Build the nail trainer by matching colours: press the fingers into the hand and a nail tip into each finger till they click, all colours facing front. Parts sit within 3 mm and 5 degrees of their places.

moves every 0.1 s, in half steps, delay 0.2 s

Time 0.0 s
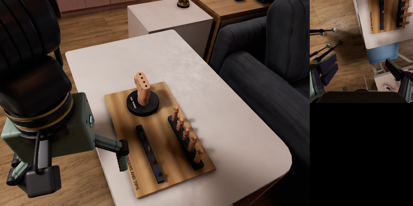C548 R480582293508600495598494519120e405552344

hold
B504503503
B515510510
B529519519
B538525526
B541528528
B535524524
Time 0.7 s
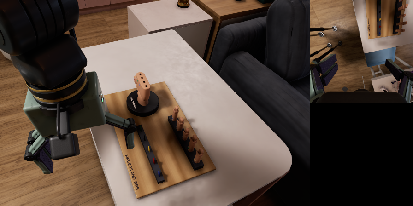C548 R483582306508600495597493523120e406552351

B524516516
hold
hold
hold
hold
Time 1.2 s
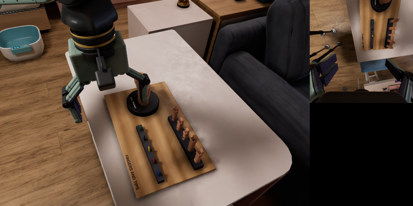C548 R488582328508600495596494529120e408552371

hold
hold
R502500500500500500460
R510504508500500500460
R520510516500498502460
R538518530502498504460
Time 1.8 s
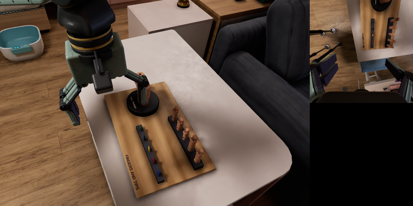C548 R488582327508600496596494528120e408552370

R556528544502498504460
R568536553502496502460
R576540559502496502460
R578542561502498502460
R578546561504498504460
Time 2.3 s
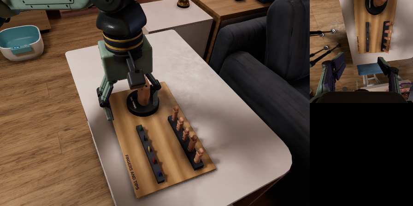C548 R499588336505600496595496530083e416554371

R574550559504496502466
R574554557504496502500
R572560557
R566566551502498502500
R558574546504498502500
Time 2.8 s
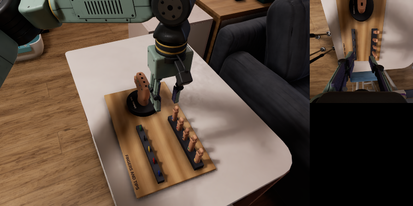C548 R520600352501600498594499533037e433560371

R552580540504498500500
R536576528
R520564516
R508542506
R502524502
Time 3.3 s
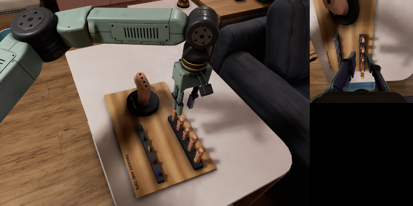C548 R534620363499600500594501534030e445570370

R500508500500500500500
R500502500
hold
hold
hold
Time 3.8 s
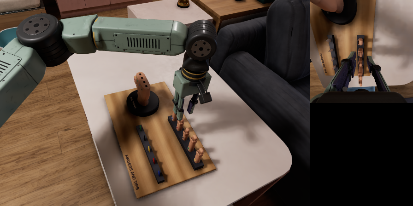C548 R535626364500600500594500535030e446573370

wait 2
R498510500
R496524500
R496542502
R496550502500500500492
R496540500
R498522500
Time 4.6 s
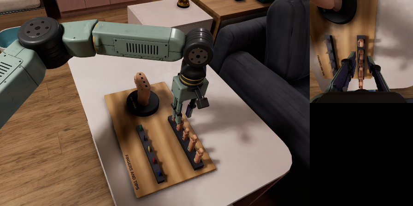C548 R535632364500600500594500534030e445575371

R500508500
hold
R500500500500500500485
R500500500
hold
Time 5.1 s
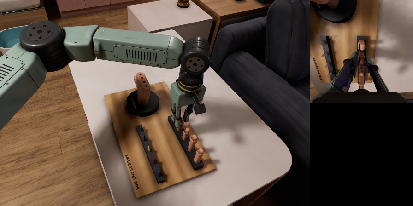C548 R534637364500600500594500534021e444578372

hold
hold
hold
R500498500
R500482500
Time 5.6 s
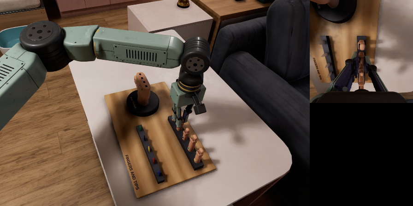C548 R534637364500600500594500534015e444578372

R500464500
R498440502
R494424506
R486414518
R476410530
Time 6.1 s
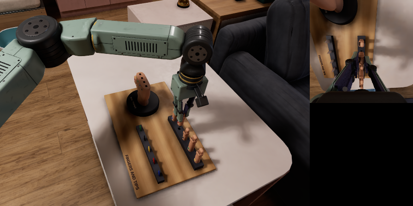C548 R534627365500600500594500534015e444574371

R464418544
R454426556
R449438566
R445452570
R441464576
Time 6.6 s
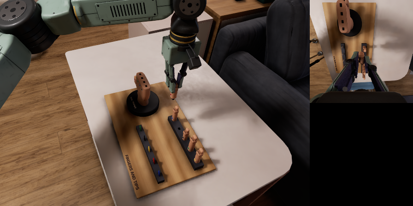C548 R525605375500600500594500534015e438564371

R439474576
R437484578
R437492580
R441506576
R443516572
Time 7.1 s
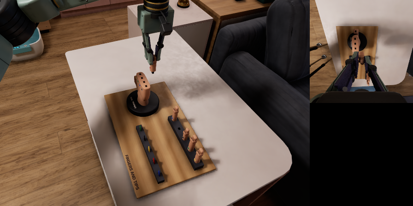C548 R509598396500600500594500534015e426561373

R458528552
R476534530
R490528514
R496516504
R500508500
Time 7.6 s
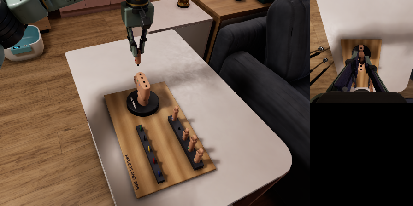C548 R498604410500600500594500534015e418565375

hold
hold
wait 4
R500510498
R500524498
R498538500
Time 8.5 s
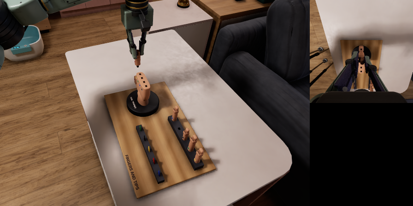C548 R497605410500600500594500534015e417566375

R498544500
R500536500
R500520500
R500508500
R500502500
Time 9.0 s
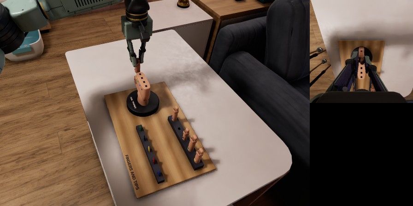C548 R497614410500600500594500534015e415570377

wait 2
R500500500
R500504502
R500508502
R500510500
R500510500
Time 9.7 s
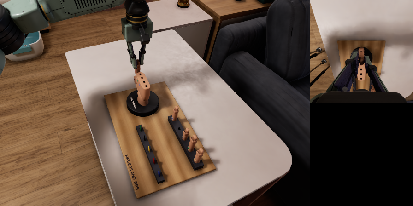C548 R497615410500600500594500534015e415570377

R500510500
R500510500
R500510500
R500510500
R500510500
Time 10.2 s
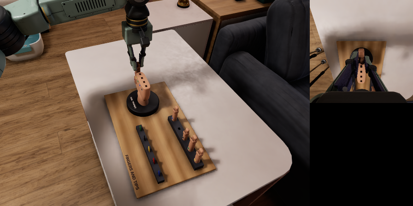C548 R497618410500600500594500534015e415572377

R500510500
R500512500
R500516500
R502520500
R502524500
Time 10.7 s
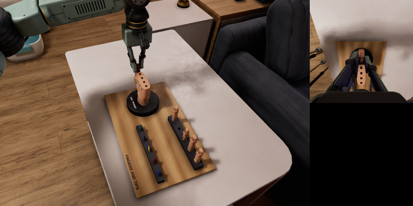C548 R497619410500600500594500534015e414573377

R502530500
hold
R502530502
hold
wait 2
R502514502
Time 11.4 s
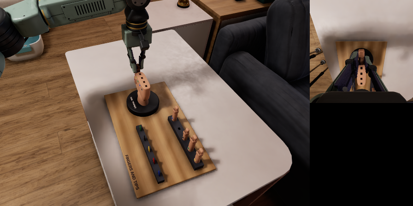C548 R497620410500600501594500534015e415573377

R502502502498498500513
R502500500
R500500500500500500500
hold
R500498500
R502486500
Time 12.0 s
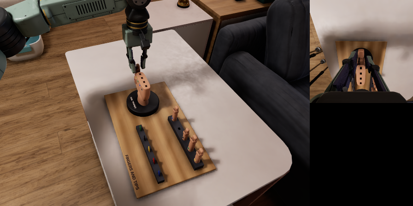C548 R497620410500600500594500535028e415573377

R504472496
R512464482
R526462464
R544472440
R557488420
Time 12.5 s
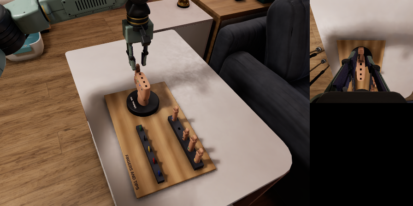C548 R498615409500600500594500535028e416570377

R565502409
R567510407
R565518409
R565524409
R563528414
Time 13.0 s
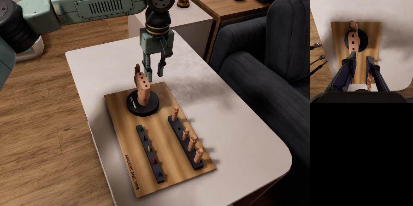C548 R513612388500600500594500535028e426567375

R563532412
R563538412
R555542422
R546546438
R532546454
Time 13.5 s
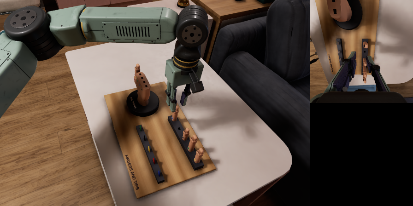C548 R531620364499600500594501535028e442570371

R518536476
R506520494
R500508500
hold
hold
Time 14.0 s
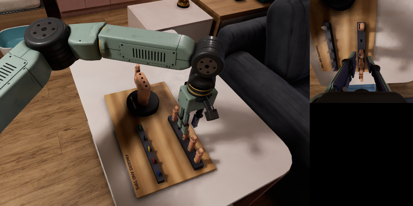C548 R538630354500600500594500535028e450574369

hold
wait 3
R500518500
R498534500500500500494
R498536500
R500526500
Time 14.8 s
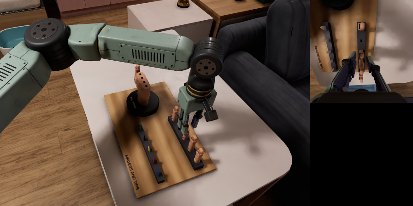C548 R538632354500600500594500535028e449575369

R500516500
hold
hold
R500498500500500500485
hold
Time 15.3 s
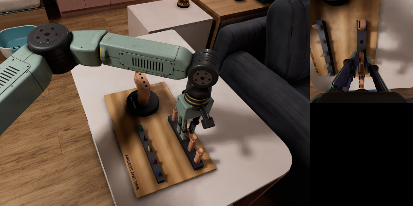C548 R538638354500600500594500535022e449578370

hold
hold
hold
hold
R500498500
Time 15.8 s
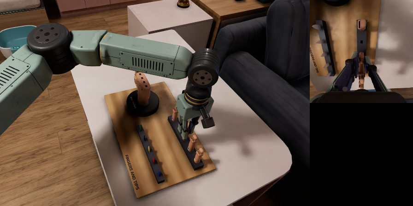C548 R538638354500600500594500535015e449578370

R500484500
R498464502
R492446510
R482436520
R464428538
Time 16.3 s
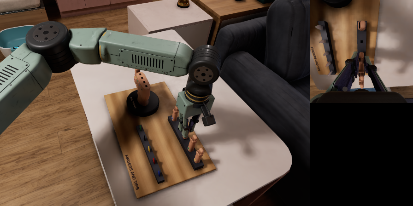C548 R538634354500600500594500535015e449576370

R448426554
R439430564
R435434567
R433440571
R435446571
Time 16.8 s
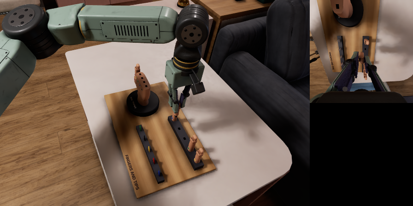C548 R527615365500600500594500535015e438568372

R435456571
R439470564
R454492548
R470512532
R486520514
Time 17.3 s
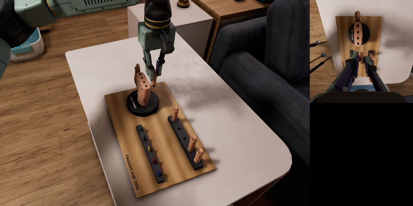C548 R510602384500600500594500535015e422563374

R496516504
R500510500
hold
hold
hold
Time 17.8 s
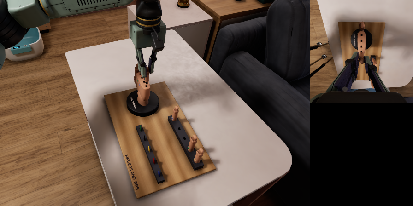C548 R506605388500600500594500535015e419564375

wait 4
R500504500
R500508500
R500510500
R500510500
R500510500
R498510500
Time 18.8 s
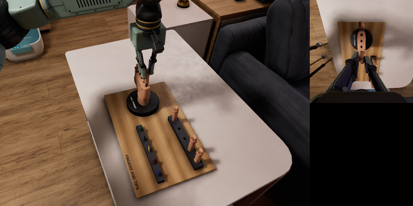C548 R506607388500600500594500535015e418565375

R498510500
R500510500
R502510500
R500510500
R500510500
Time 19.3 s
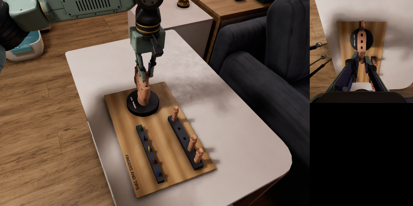C548 R505610388500600500594500535015e418566376

R500510500
R502512500
R502516500
R502520500
R502524500
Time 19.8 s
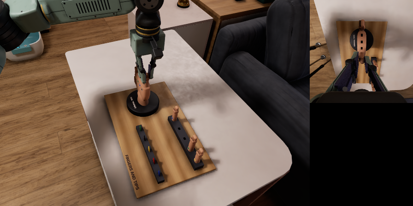C548 R505611388500600500594500535015e418567376

R502528500
R502530500
hold
hold
hold
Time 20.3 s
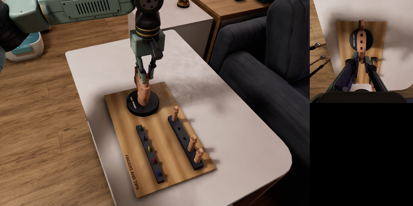C548 R505612388500600501594499535016e418568376

R500512500
R500502500498500500513
R500500500
hold
hold
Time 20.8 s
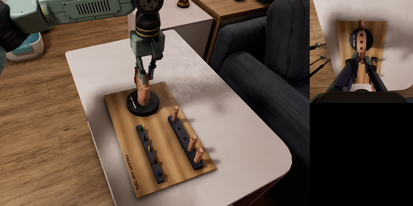C548 R505612388500600500594500535017e417568376

hold
hold
R500498500
R500486500
R502472498
R512456486
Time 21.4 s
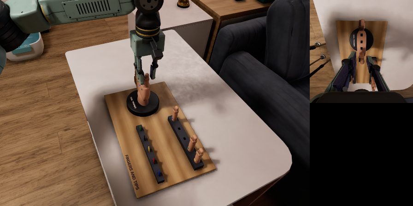C548 R505612388500600500594500535028e417568376

R524450470
R542466444
R557486422
R565506411
R565520411
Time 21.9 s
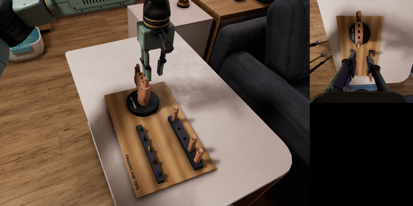C548 R512602379500600500594500535028e423562374

R565530411
R563536414500500500500
R563542414
R561546418
R559552420
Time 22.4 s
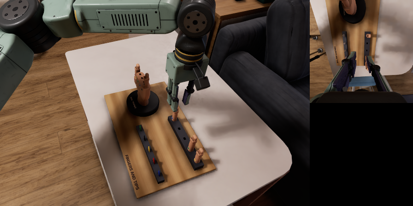C548 R530608355500600500594500535028e441563370

R557558424
R544556442
R532554456
R516538480
R504522494
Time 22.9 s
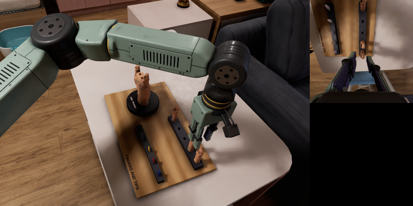C548 R544623336500600500594500535028e457568363

hold
R500504500
hold
hold
hold
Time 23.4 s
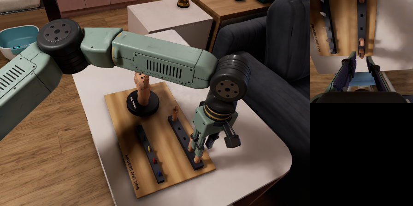C548 R545627334500600500594500535028e460571363

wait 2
R500516502
R498534502500500500494
R498536502
R500528500
R500516498
hold
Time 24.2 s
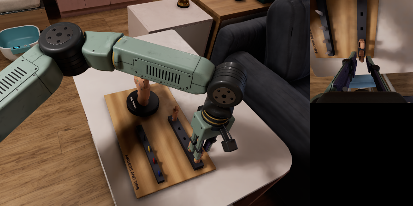C548 R545633335500600500594500535023e460574363

R500500500
R500500500500500500485
R500500500
hold
hold
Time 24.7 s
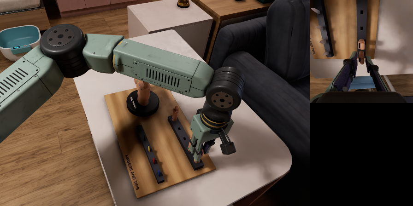C548 R545635334500600500594500535021e460575363

hold
hold
R500496500
R500482500
R500464502
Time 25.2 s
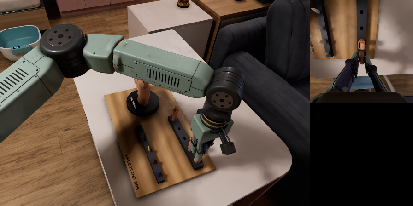C548 R545635334500600500594500535015e460575363

R498440504
R496420506
R488408518
R480402530
R470408544
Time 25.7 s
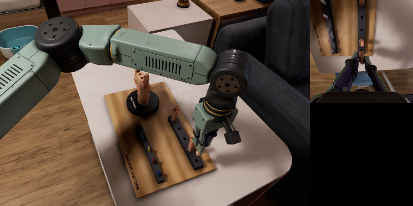C548 R545623335500600500594500535015e459569362

R464416556
R457428568
R453440574
R449452580
R445460584
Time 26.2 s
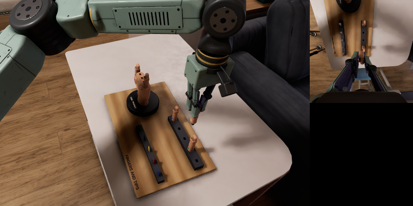C548 R536599348501600500594500535015e450559364

R443470584
R441476588
R441486590
R441494590
R441504592
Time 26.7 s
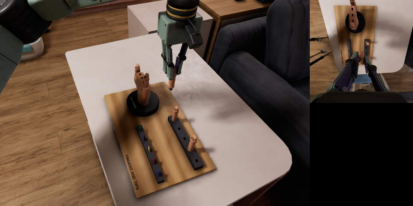C548 R521589371501600499594500535015e435556368

R443514588
R443530586
R449544576
R464554554
R480556530
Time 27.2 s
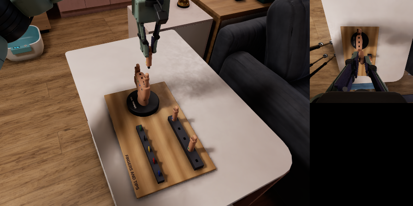C548 R505591395500600499594500535015e423559373

R494540510
R498522504
hold
hold
hold
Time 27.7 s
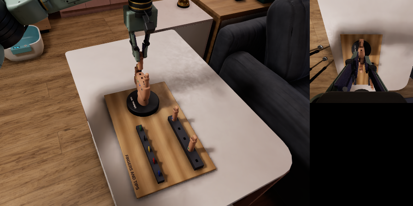C548 R500602403500600500594500535015e417565375

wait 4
R500502500
R500504498
R500508498
R500510500
R500510502
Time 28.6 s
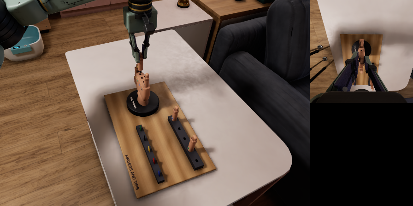C548 R500603403500600500594500535015e417565375

R500510500
R500510500
R500510500
R500512500
R500510500
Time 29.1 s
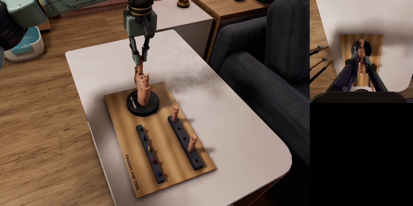C548 R500606403500600500594500535015e417566376

R500510500
R500510500
R500510500
R500512500
R500516500
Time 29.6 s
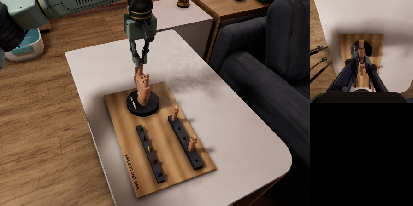C548 R500608403500600500594500535015e416568376

R500520500
R500524500
R502528500
R502530500
hold
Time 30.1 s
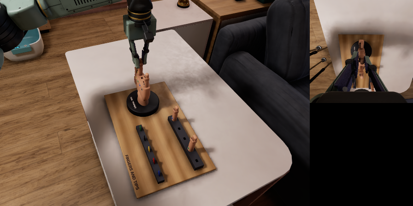C548 R500609403501600501594499535015e416568376

hold
R502514500
R502502500498500502513
R502500500
hold
hold
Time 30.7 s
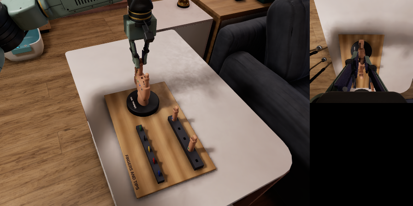C548 R500609403500600500594500535015e416568376

hold
hold
hold
hold
R500498500
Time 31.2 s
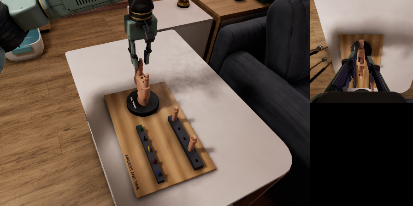C548 R500609403500600500594500535028e416568376

R500488500
R502476498
R510462490
R522458480
R544468460
R560490442
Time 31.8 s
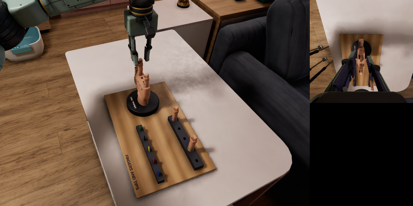C548 R501604402500600500594500535028e418566375

R569514433
R571530431
R569546433
R564556440
R554570450
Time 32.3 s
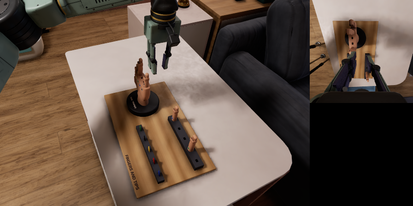C548 R517603387500600500594500535028e431564373

R546578456
R530574472
R516560486
R506540494
R502522498
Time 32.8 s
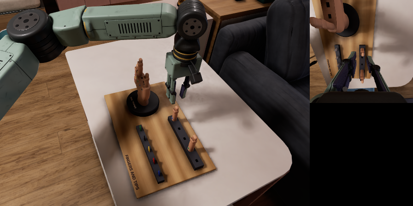C548 R530621374499600500594501535028e441572372

hold
hold
hold
R500500500
hold
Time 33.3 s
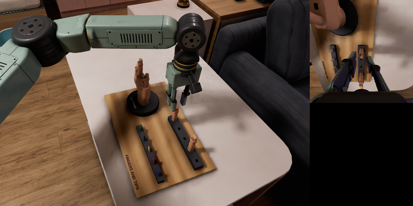C548 R531627374500600500594500535028e441575373

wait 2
R500518500
R500534500500500500494
R500536500
R500528500
R498516500
hold
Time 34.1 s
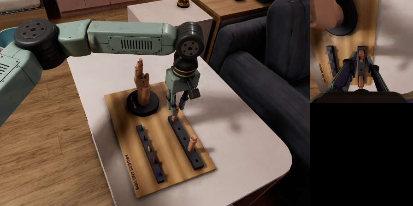C548 R531633374500600500594500535022e441577373

R500500500
R500500500500500500485
hold
hold
hold
hold
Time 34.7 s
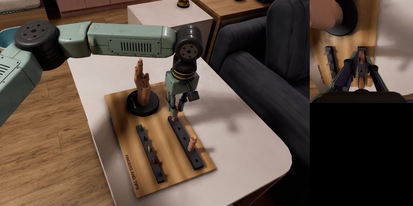C548 R531634374500600500594500535019e441579373

hold
R500496500
R500482500
R500464500
R496440502
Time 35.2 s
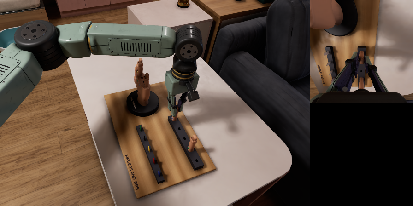C548 R531634374500600500594500535015e441578373

R490420508
R478406516
R466402524
R454404532
R448408538
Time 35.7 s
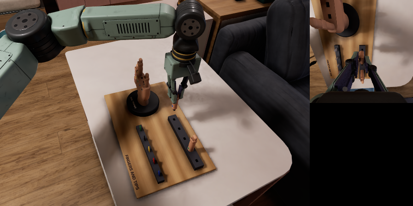C548 R528617375500600500594500535015e439570372

R444416540
R438424542
R436438544
R442454542
R456482532
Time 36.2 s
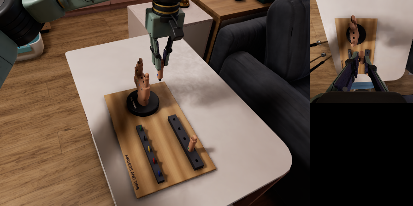C548 R514593386500600500594500535015e429559371

R472508520
R488520510
R498516502
R500510500
hold
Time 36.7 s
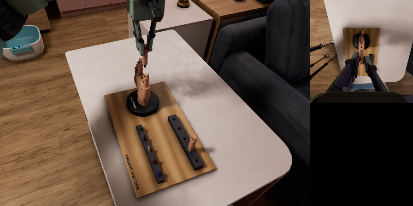C548 R504589393500600500594500535015e421558372

hold
hold
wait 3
R500514498
R500530498
R500548500
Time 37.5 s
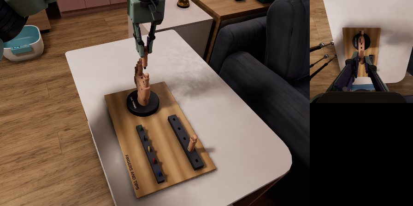C548 R504590393500600500594500535015e421558373

R500556500
R500546500
R500526500
R498510500
hold
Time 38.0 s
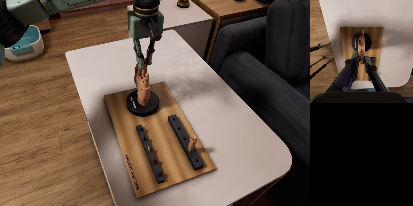C548 R504602393500600500594500535015e418564375

R500500500
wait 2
R500502500
R500506500
R500508500
R500510500
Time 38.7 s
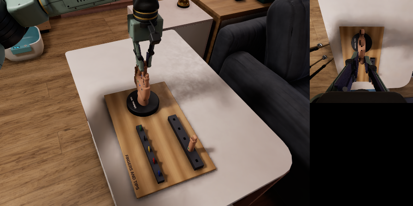C548 R504603393500600500594500535015e418565375

R500510500
R500510500
R500510500
R500512500
R500510500
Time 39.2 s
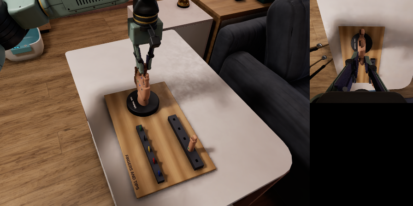C548 R504606393500600500594500535015e418566375

R500510500
R502510500
R502512500
R502516500
R502520500
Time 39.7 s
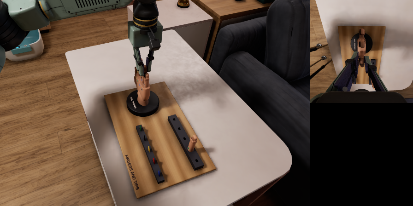C548 R504608393500600500594500535015e417567376

R502526500
R502528500
hold
R502528500
hold
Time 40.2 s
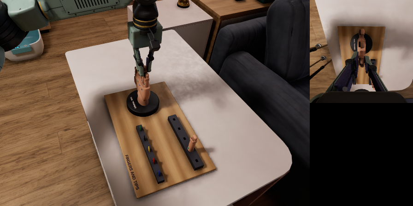C548 R504608393500600501594499535015e417567376

hold
R502514500
R502502500498500500513
R502500500
hold
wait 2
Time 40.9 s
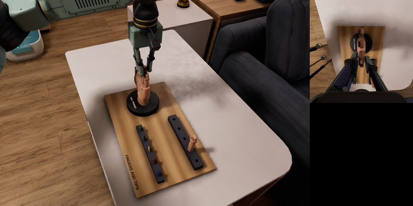C548 R504608393500600500594500535022e417567376

hold
R500498500
R500488500
R502474498
R508458488
R520452474
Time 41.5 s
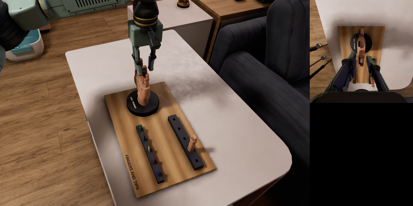C548 R504607393500600500594500535028e417567376

R538464450
R553486430
R563508420
R565524417
R563534418
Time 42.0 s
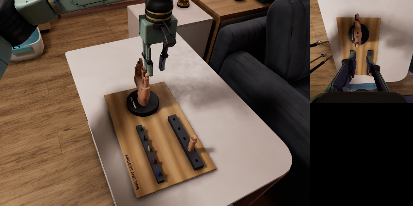C548 R513598380500600500594500535028e425561373

R563540420
R561546422
R559550424
R557556426500500500500
R553560430
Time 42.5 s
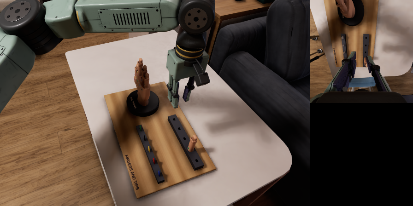C548 R530609359500600500594500535028e441564370

R542558448
R528552466
R514536484
R504520494
R500510500
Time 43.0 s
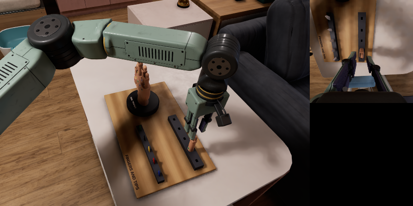C548 R542624344499600500594500535028e454570366

hold
hold
hold
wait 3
R498514500
R498530500500500500494
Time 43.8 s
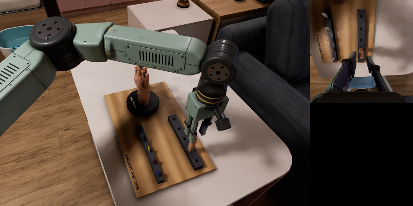C548 R542625344500600500594500535028e455572366

R498534500
R500526500
R500514500
hold
hold
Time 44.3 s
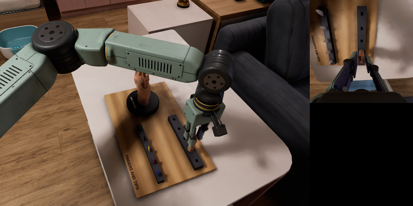C548 R542632344500600500594500535022e454575367

R500500500500500500485
hold
hold
hold
hold
hold
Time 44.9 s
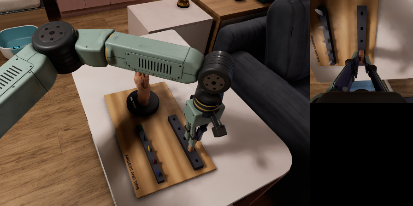C548 R542632344500600500594500535016e454575367

R500490500
R500474500
R496452506
R490434516
R476424532
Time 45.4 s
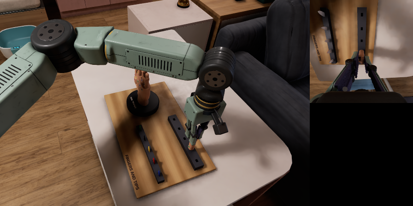C548 R541628344500600500594500535015e454574366

R464422548
R454422562
R449426570
R447432572
R447436572
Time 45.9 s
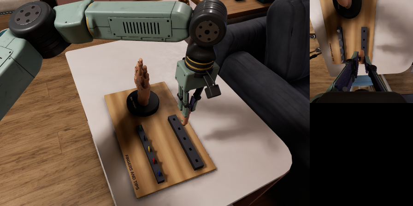C548 R533608356500600500594500535015e446565368

R445438576
R443442578
R443446576
R443448578
R443454578
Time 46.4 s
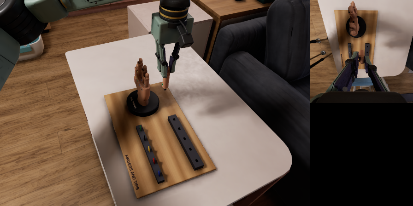C548 R518591376500600500594500535015e433558370

R443462578
R453480564
R466498546
R484514524
R494518510
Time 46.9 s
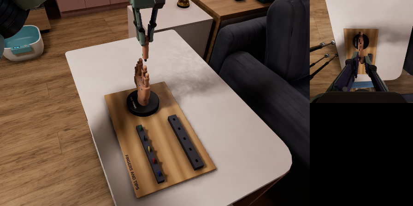C548 R503582396500600500594500535015e424555371

R498514502
hold
hold
hold
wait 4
R500510500
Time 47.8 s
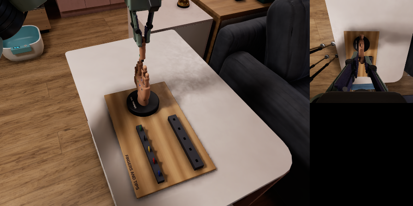C548 R502585398500600500594500535015e422556372

R500524500
R500542500
R500554502
R500556502
R500550500
R500534498
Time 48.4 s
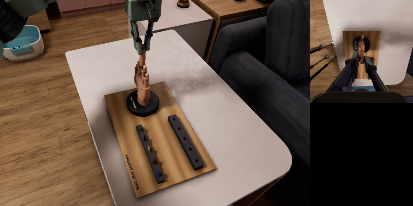C548 R502593398500600500594500535015e420560373

R500518500
R500506500
hold
hold
hold
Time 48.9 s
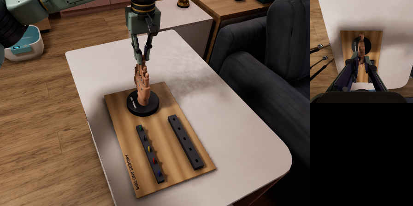C548 R502601398500600500594500535015e418564375

R498502500
R498506502
R498510502
R500510500
R500510500
R500510500
R500512500
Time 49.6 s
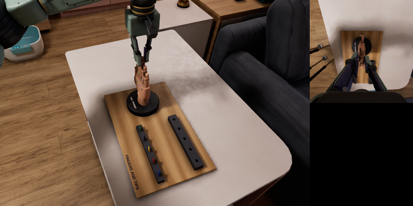C548 R502603398500600500594500535015e417565375

R500510500
R500510500
R500510500
R502510500
R502514500
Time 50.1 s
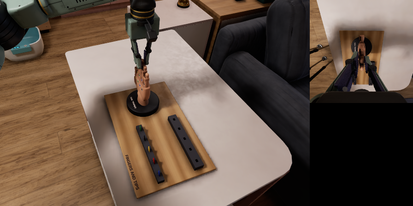C548 R502605398500600500594500535015e417566376

R502518500
R502522500
R502526500
R500528502
R500530502
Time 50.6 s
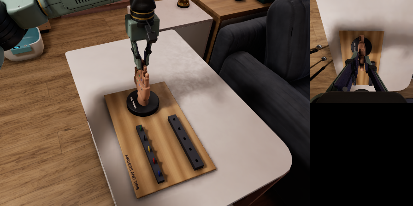C548 R502606398500600501594499535015e417567376

hold
hold
hold
R500514502
R500502502498500502513
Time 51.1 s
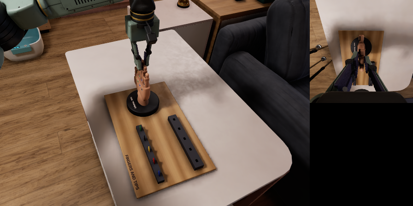C548 R502606398501600501594499535015e417567376

R500500500
hold
hold
R500496500
R500486500
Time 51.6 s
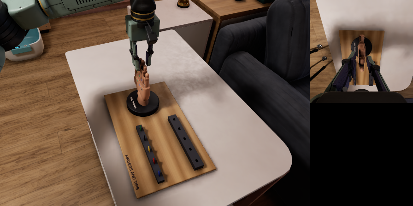C548 R502606398500600500594500535028e417567376

R502472498
R504458484
R506452466500500500485
R510464438
R513484410
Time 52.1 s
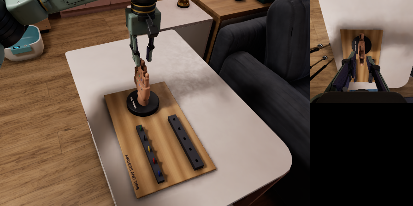C548 R502600396500600500594500535028e418564375

R515510396
R515526394
R517538398
R517546398
R515556404
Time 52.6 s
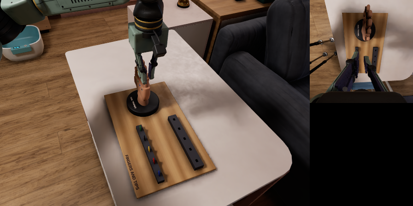C548 R506600371500600501594500535013e418561374

R513562410
R513570412
R513576418
R511584430
R510590442
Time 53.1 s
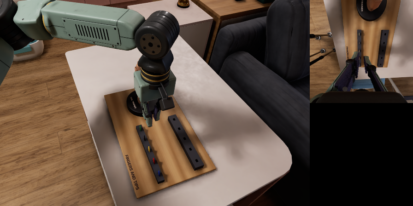C548 R510616346500600500594500535013e424565374

R506580462
R502568480
R500544492
R500522498
R500508500
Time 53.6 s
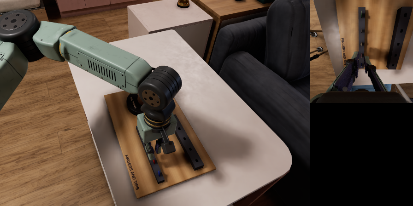C548 R512637335499600500594500535013e431573375

hold
hold
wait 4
R500512502
R500524502
R500524500
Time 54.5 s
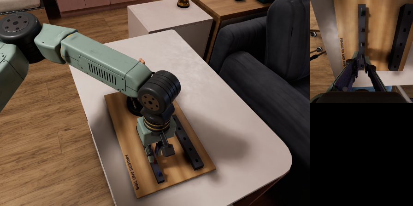C548 R512639335500600500594500535013e431575376

R500518500
R500510500
hold
hold
R500500500500500500487
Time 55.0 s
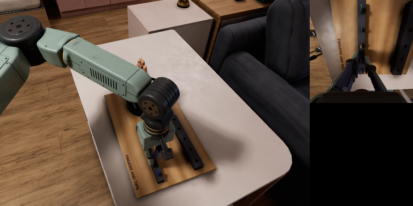C548 R512644335500600500594500535013e432577376

hold
hold
hold
hold
hold
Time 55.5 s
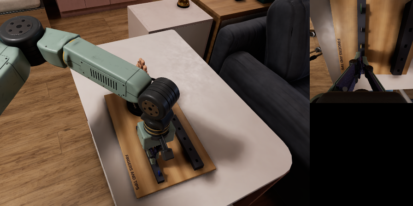C548 R512644335500600500594500535001e432577376

hold
hold
R500492500
R500480500
R498460510
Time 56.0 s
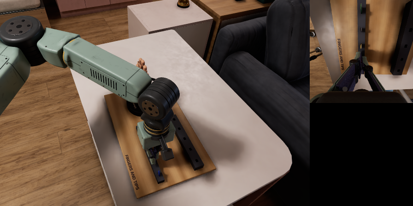C548 R512644335500600500594500535001e432577376

R496440526
R490424542
R486420558
R487420568
R485422576
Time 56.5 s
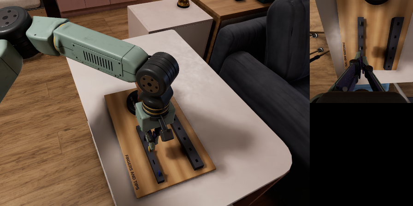C548 R510629341500600500594500535001e428572376

R483426578
R483428582
R485434582
R483438584
R481440588
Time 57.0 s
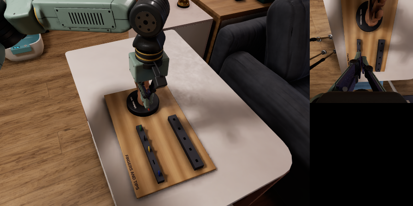C548 R506608362500600499594500535001e418564375

R481444592
R481454592
R481460598
R479474600
R479494596
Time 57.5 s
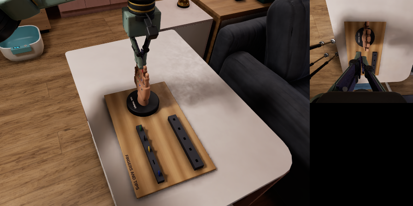C548 R501594387500600499594500535001e416560374

R483524584
R489556566
R492572544
R496574524
R500554506
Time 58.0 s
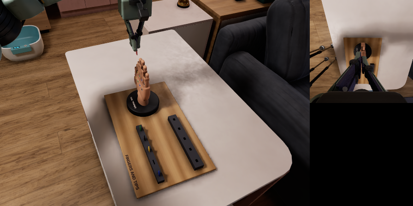C548 R496599409500600499594500535001e417562374

R500534500
R500516500
hold
hold
hold
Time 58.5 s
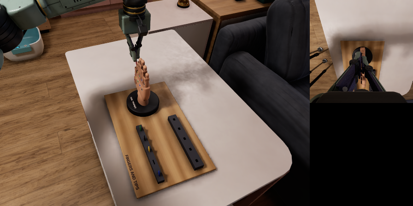C548 R496609411500600500594500535001e415569376

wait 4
R500502500
R500504500
R500508500
R500510500
R500510500
R500510500
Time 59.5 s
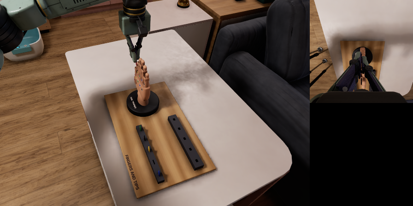C548 R496610411500600500594500535001e415569376

R500510500
R500512500
R500512500
R500510500
R502510500
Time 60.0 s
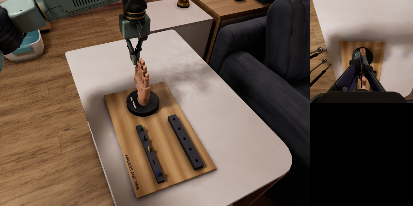C548 R496613411500600500594500535001e414570377

R502512500
R502514500
R502516500
R502514500
hold
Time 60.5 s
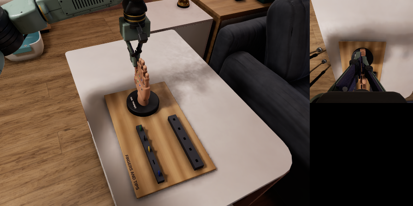C548 R496615411500600500594500535001e414572377

hold
R502506500
R502502500500500500510
R502500500500500500507
hold
hold
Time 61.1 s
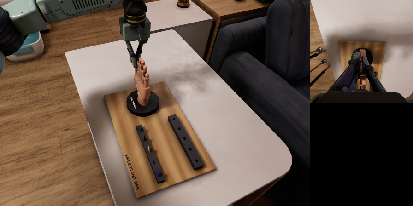C548 R496615411500600500594500535007e414572377

R500498500
R500488500
R500474498
R500448496
R500428490
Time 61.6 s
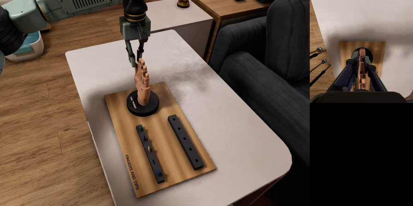C548 R496613411500600500594500535013e414571377

R504424476
R508432458
R512460438
R513486420
R513518412
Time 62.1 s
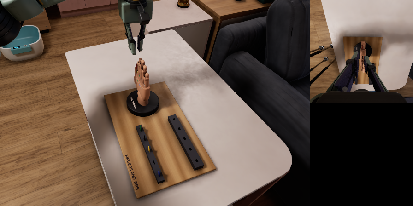C548 R497596404500600500594500535013e416563375

R515538408
R513552414
R513562414
R513566420
R513570422
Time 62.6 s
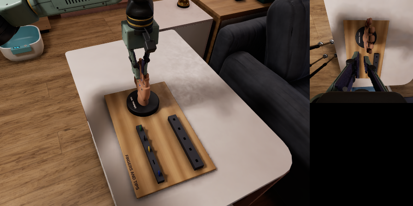C548 R501604380500600501594500535013e413563375

R513572428
R511576430
R511578434
R510576440
R508568456
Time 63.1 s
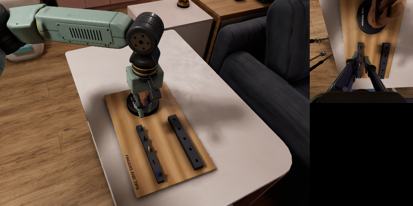C548 R504624360500600500594500535013e416570377

R504554474
R502538486
R500520494
R500508500
hold
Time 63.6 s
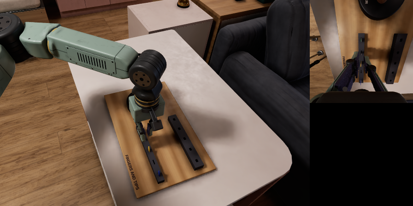C548 R506638351500600500594500535013e420577378

hold
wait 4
R500510500
R500520500
R500522500
R500516500
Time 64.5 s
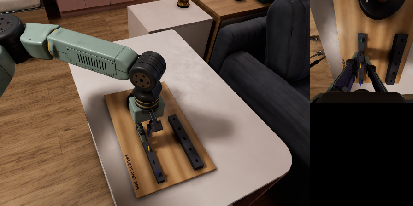C548 R506640351500600500594500535013e419578378

hold
hold
R500500500500500500487
hold
hold
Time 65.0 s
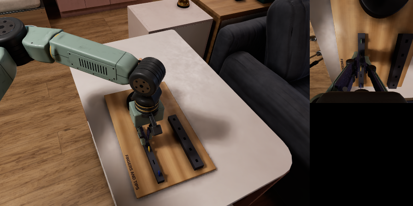C548 R506643351500600500594500535013e420580378

hold
hold
hold
R500498500
R500488500
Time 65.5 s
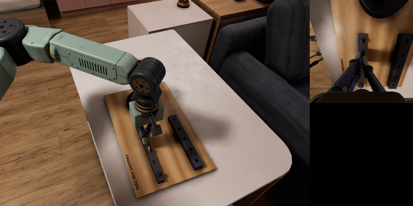C548 R506643351500600500594500535001e420580378

R500472502
R500450512
R500428524
R498416538
R498410552
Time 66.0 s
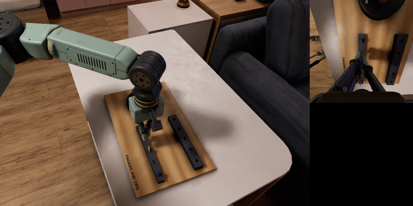C548 R506637352500600500594500535000e419577378

R496414560
R496418564
R497420570
R499422574
R499432570
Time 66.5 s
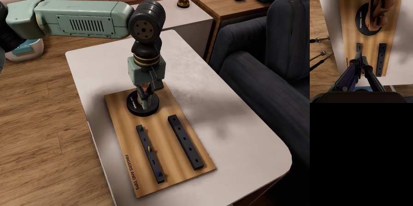C548 R505614366500600499594500535000e416567376

R498446564
R498468550
R498488536
R498506518
R500512506
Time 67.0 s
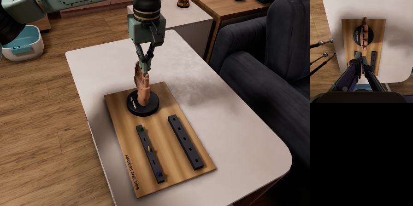C548 R505598384500600499594500535000e418561374

R500508500
hold
hold
hold
hold
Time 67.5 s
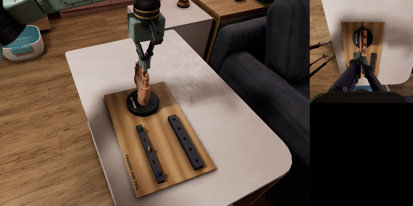C548 R504599386500600500594500535000e418562374

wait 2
R502502500
R504506500
R504508500
R502508500
R500510500
R500510500
R500510500
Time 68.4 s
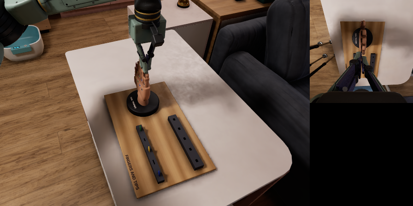C548 R505601386500600500594500535000e419563374

R500510500
R500512502
R500510502
R500510500
R500510500
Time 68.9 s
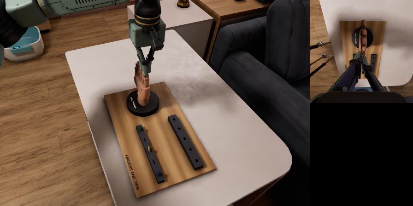C548 R505603386500600500594500535000e418564375

R500512500
R502514500
R502514500
R502514500
R502514500
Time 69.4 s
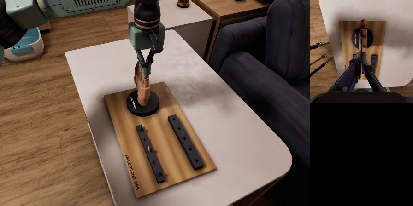C548 R505605386500600500594500535000e418565375

hold
hold
R500508500
R500502500500500500510
R502500500500500500507
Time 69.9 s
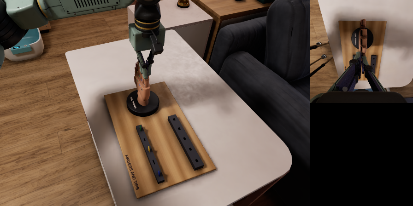C548 R505606386500600500594500535000e418565375

hold
hold
R500498500
R500488500
R500478498
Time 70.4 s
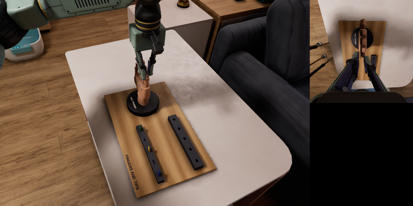C548 R505606386500600500594500535013e418565375

R500478486
R502488470
R504512446
R505536426
R505556416
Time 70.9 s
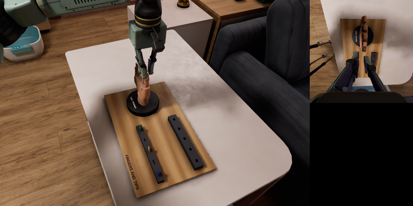C548 R505602381500600500594500535013e418563374

R507564414
R507570416
R507572420
R505578424
R505580430
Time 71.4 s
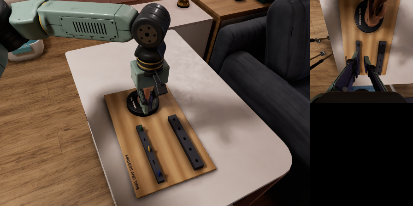C548 R507618359500600501594500535013e419567376

R504572448
R502560466
R500538484
R500522496
R500508500
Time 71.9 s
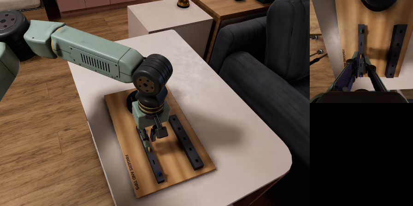C548 R508637345500600500594500535013e424575377

hold
hold
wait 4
R500512500
R500522500
R500522500
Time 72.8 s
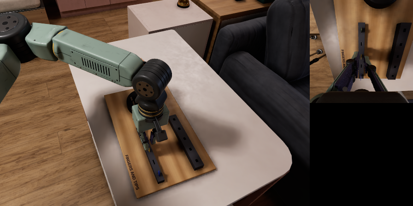C548 R508639345500600500594500535013e424576377

R500518500
hold
hold
R500500500500500500487
hold
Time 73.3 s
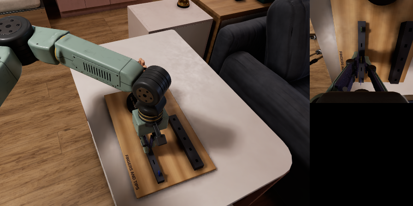C548 R508644345500600500594500535013e424578377

hold
hold
hold
hold
hold
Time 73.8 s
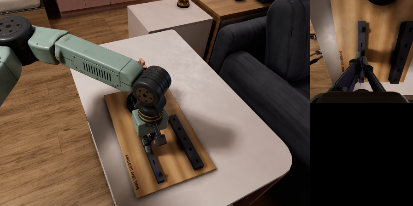C548 R508644345500600500594500535001e424578377

hold
R502498500
R500488502
R500472504
R498450516
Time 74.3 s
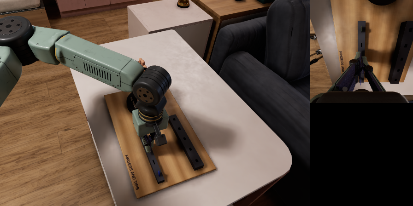C548 R508643345499600500594501535000e424578377

R494434530
R490422548
R488418562
R489422570
R489426574
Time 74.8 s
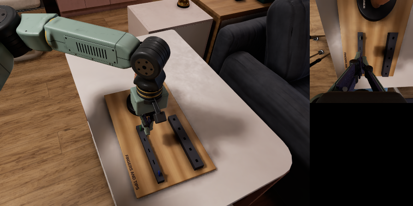C548 R507627353500600500594500535000e421572377

R487428580
R487434580
R487436582
R487438586
R485440586
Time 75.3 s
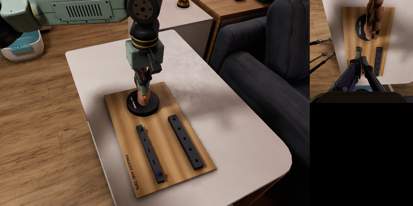C548 R503607373500600500594500535000e415565375

R485446586
R487458586
R489474580
R490498558
R496518536
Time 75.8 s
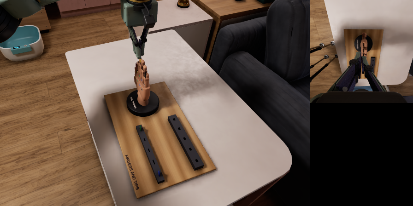C548 R499593397500600499594500535000e416560374

R498522516
R500518504
hold
hold
R500500500
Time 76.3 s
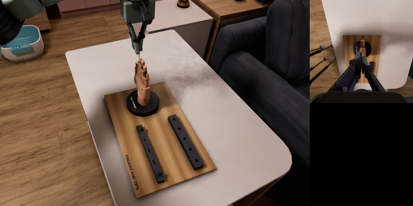C548 R498596404500600500594500535000e417562374

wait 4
R500502500
R502504500
R502508500
R502510500
R500510500
R500510500
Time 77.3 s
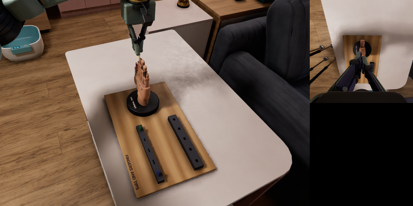C548 R498598404500600500594500535000e417562374

R500510500
R500510500
R500510502
R500510502
R500510500
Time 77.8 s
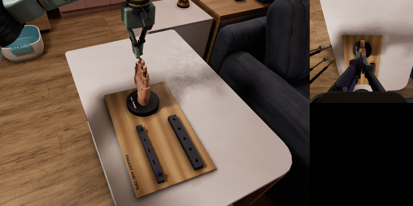C548 R498600403500600500594500535000e417563375

R500510500
R500510500
R500512500
R502516500
R502518500
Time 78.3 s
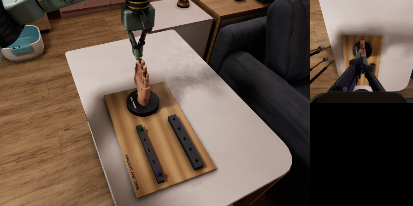C548 R498602404500600500594500535000e416564375

R502516500
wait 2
R502506500
R502502500498500500510
R502500500498500500507
hold
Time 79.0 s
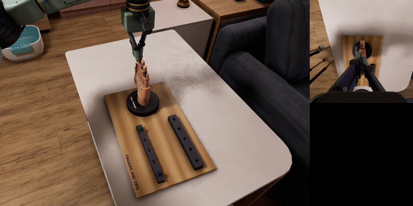C548 R498603404500600501594500535000e416565375

hold
R498498500
R500488500
R500474496
R504470480
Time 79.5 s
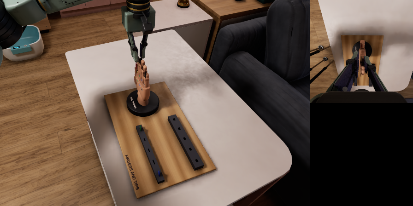C548 R499603404500600500594500535013e416565375

R510474460
R515488432
R519506408
R523522398
R523530398
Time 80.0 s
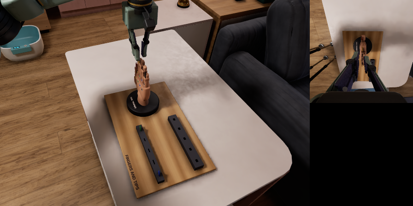C548 R500597395500600500594500535013e417562374

R523536398
R523540398
R523544398
R521546402
R521548404
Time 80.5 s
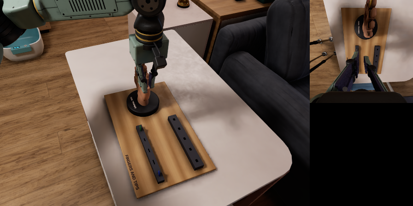C548 R507605367500600500594500535013e419563374

R521552404
R521556404
R519558408
R519562410
R517566418
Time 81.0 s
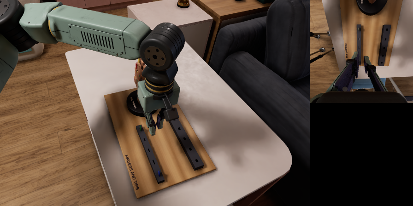C548 R512619341499600500594501535013e429566374

R514566438500502498500
R510556462
R504540480
R502522494
R500508500
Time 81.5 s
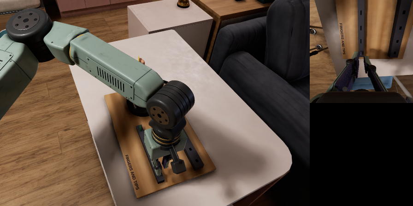C548 R517636323500600500594500534013e441571372

hold
hold
hold
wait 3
R500512500
R498522500
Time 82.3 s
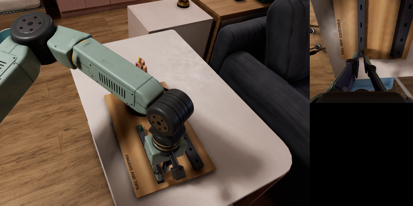C548 R517639322500600500594500534013e442573372

R498524500
R500518500
hold
hold
R500500500500500500487
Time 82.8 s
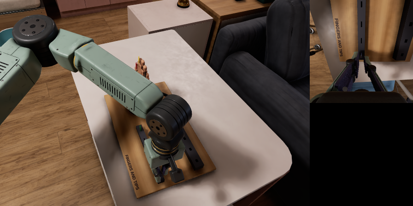C548 R517643322500600500594500535013e442575372

hold
hold
hold
hold
hold
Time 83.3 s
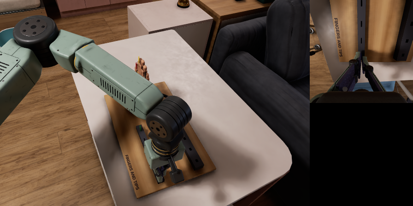C548 R517644322500600500594500534001e442575372

R500498500
R500486500
R500470504
R496448522
R492430540
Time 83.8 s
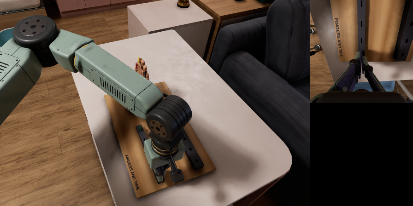C548 R517643322500600500594500534000e442574372

R486424560
R485424576
R483428584
R483432584
R483434590
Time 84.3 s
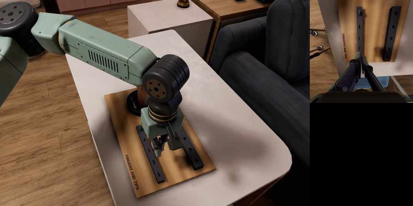C548 R514625334501600500594500534000e432567373

R483438592
R483440592
R481442594
R481448594
R481448598
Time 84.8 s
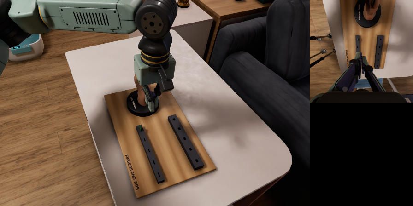C548 R509607359500600499594500534000e421562374

R481456596
R483464592
R487484572
R490502550
R494514524
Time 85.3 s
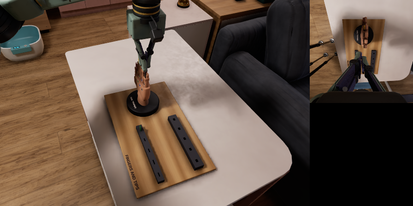C548 R504594384500600499594500534000e418559373

R498516508
hold
hold
hold
hold
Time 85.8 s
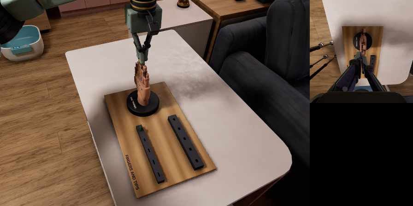C548 R502596391500600500594500534000e417561374

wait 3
R502502500
R504506502
R504508502
R502510500
R500510500
R500510500
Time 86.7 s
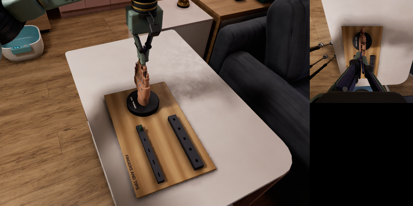C548 R503597391500600500594500534000e418561374

R500510500
R500510500
R500512500
R500512500
R500510502
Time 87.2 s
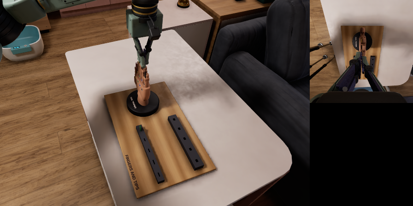C548 R503599391500600500594500534000e418562374

R500510500
R502510500
R502512500
R502514500
R502516500
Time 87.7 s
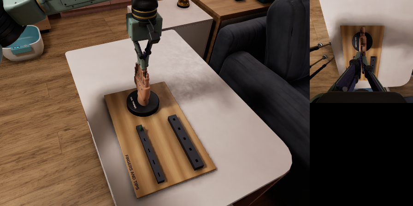C548 R503602391500600500594500535000e417564375

R502512500
R502512500
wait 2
R502506502
R502502502498500500510
R502502500500500500507
hold
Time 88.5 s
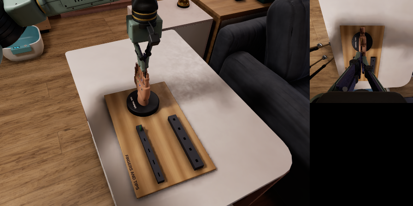C548 R503603391500600500594500534000e417564375

hold
R500498500
R500488500
R500476498
R498472488
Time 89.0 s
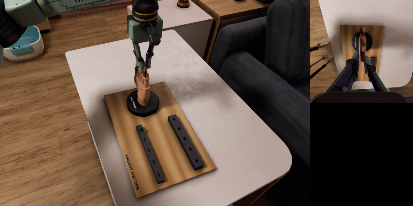C548 R503603391500600500594500534013e417564375

R498480476
R496504454
R494530436
R493556432
R493574434
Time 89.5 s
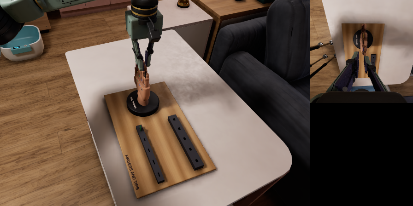C548 R503599385500600500594500534013e416562374

R496584440
R496592448
R496596460
R498596470
R500580484
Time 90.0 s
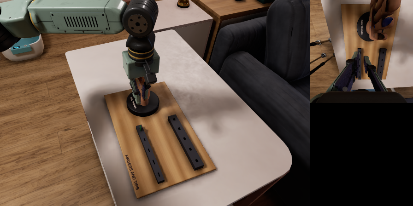C548 R501618369500600501594500534013e412569377

R500564492
R498540498
R500520500
R500508500
hold
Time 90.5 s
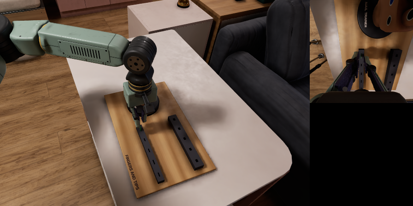C548 R501638364500600500594500535013e412578378

hold
hold
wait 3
R500510500
R500520502
R500520500
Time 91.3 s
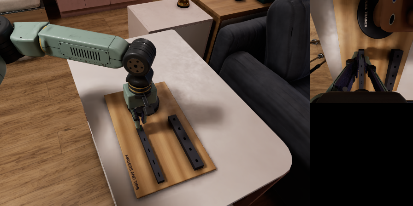C548 R501639364500600500594500535013e412579379

R500514500
R500508500
hold
hold
R500500500500500500487
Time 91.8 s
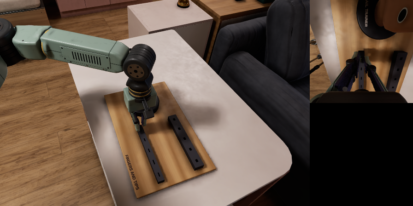C548 R501643364500600500594500535013e412581379

hold
hold
hold
hold
hold
hold
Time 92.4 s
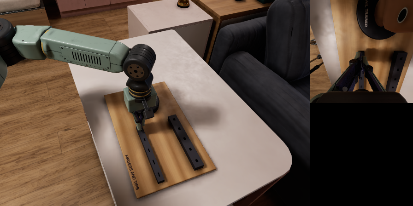C548 R501643364500600500594500535001e412581379

hold
R500494500
R500484500
R500462502
R500438504
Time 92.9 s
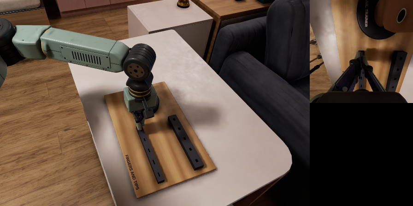C548 R501642364500600500594500534000e412581379

R498420510
R500406520
R500402530
R498404538
R498410546
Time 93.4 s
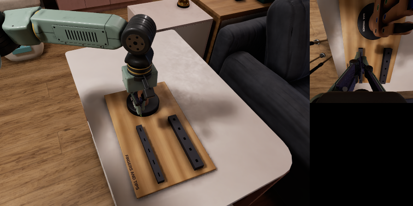C548 R501623368500600500594500535000e411572377

R498414554
R498422562
R499428572
R499442576
R499458576
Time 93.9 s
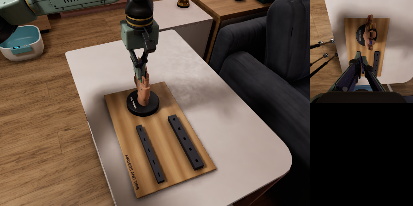C548 R500599382500600500594500534000e413562374

R499480566
R498506546
R500520524
R502520508
R500512502
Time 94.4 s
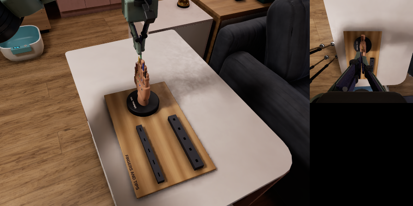C548 R500593398500600500594500534000e418559373

hold
hold
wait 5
R500502500
R502504500
R502508500
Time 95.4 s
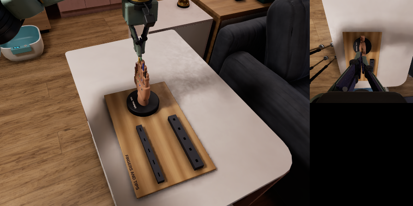C548 R500595399500600500594500534000e417561374

R500510500
R500510500
R500510500
R500512500
R500512500
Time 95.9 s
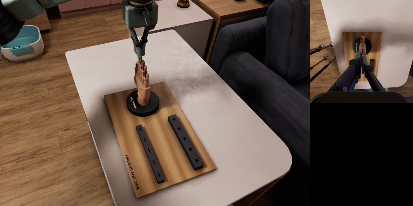C548 R500597399500600500594500535000e417562374

R500510500
R500510500
R502512500
R502514500
R502516500
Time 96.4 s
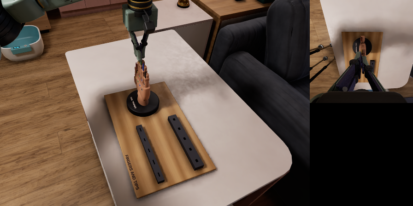C548 R500599399500600500594500534000e417563375

R502518500
R502516500
hold
hold
R502508500
R502502500498500500510
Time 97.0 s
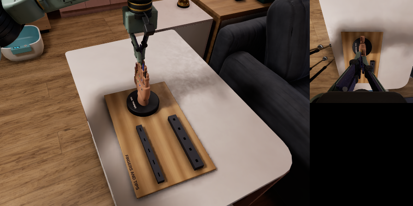C548 R500601399500600500594500535000e416564375

R502500500500500500507
hold
hold
R498496500
R498486500
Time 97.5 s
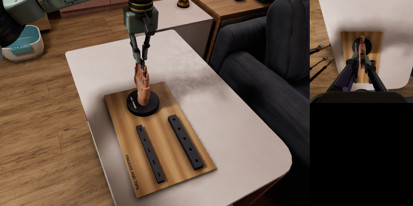C548 R501601399500600500594500534013e417564375

R498470498
R494454492
R488444484502500500527
R480444474512500490500
R474452466522500480500
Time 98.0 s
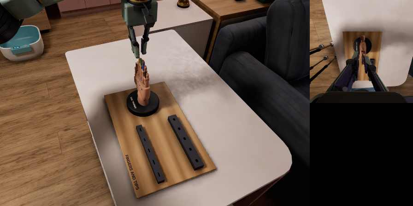C548 R499593397500600500594500535013e417561374

R466462460530500476500
R464474456530500476500
R462484452528500476500
R462488454528500476500
R470494466528500476500
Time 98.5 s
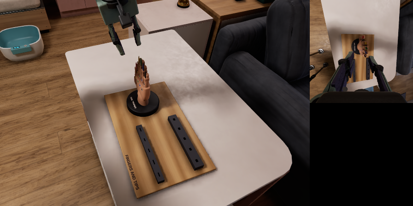C548 R491583387519595524591474531040e397555370

R480498476526500478500
R492500488516500486500
hold
hold
hold
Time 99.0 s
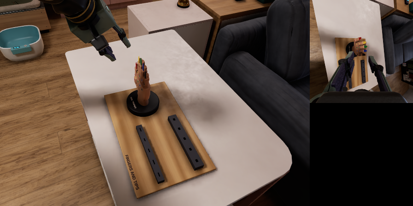C548 R486582380535583543585452523040e379557366

hold
hold
hold
hold
hold
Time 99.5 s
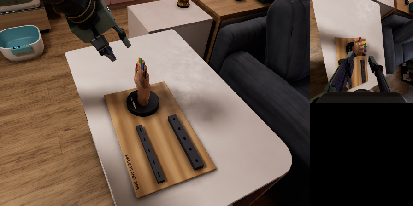C548 R486582380535584542585453524040e379557366

hold
hold
hold
hold
hold
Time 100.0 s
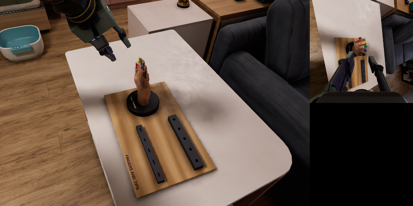C548 R486582380535584542585453524040e379557366

done
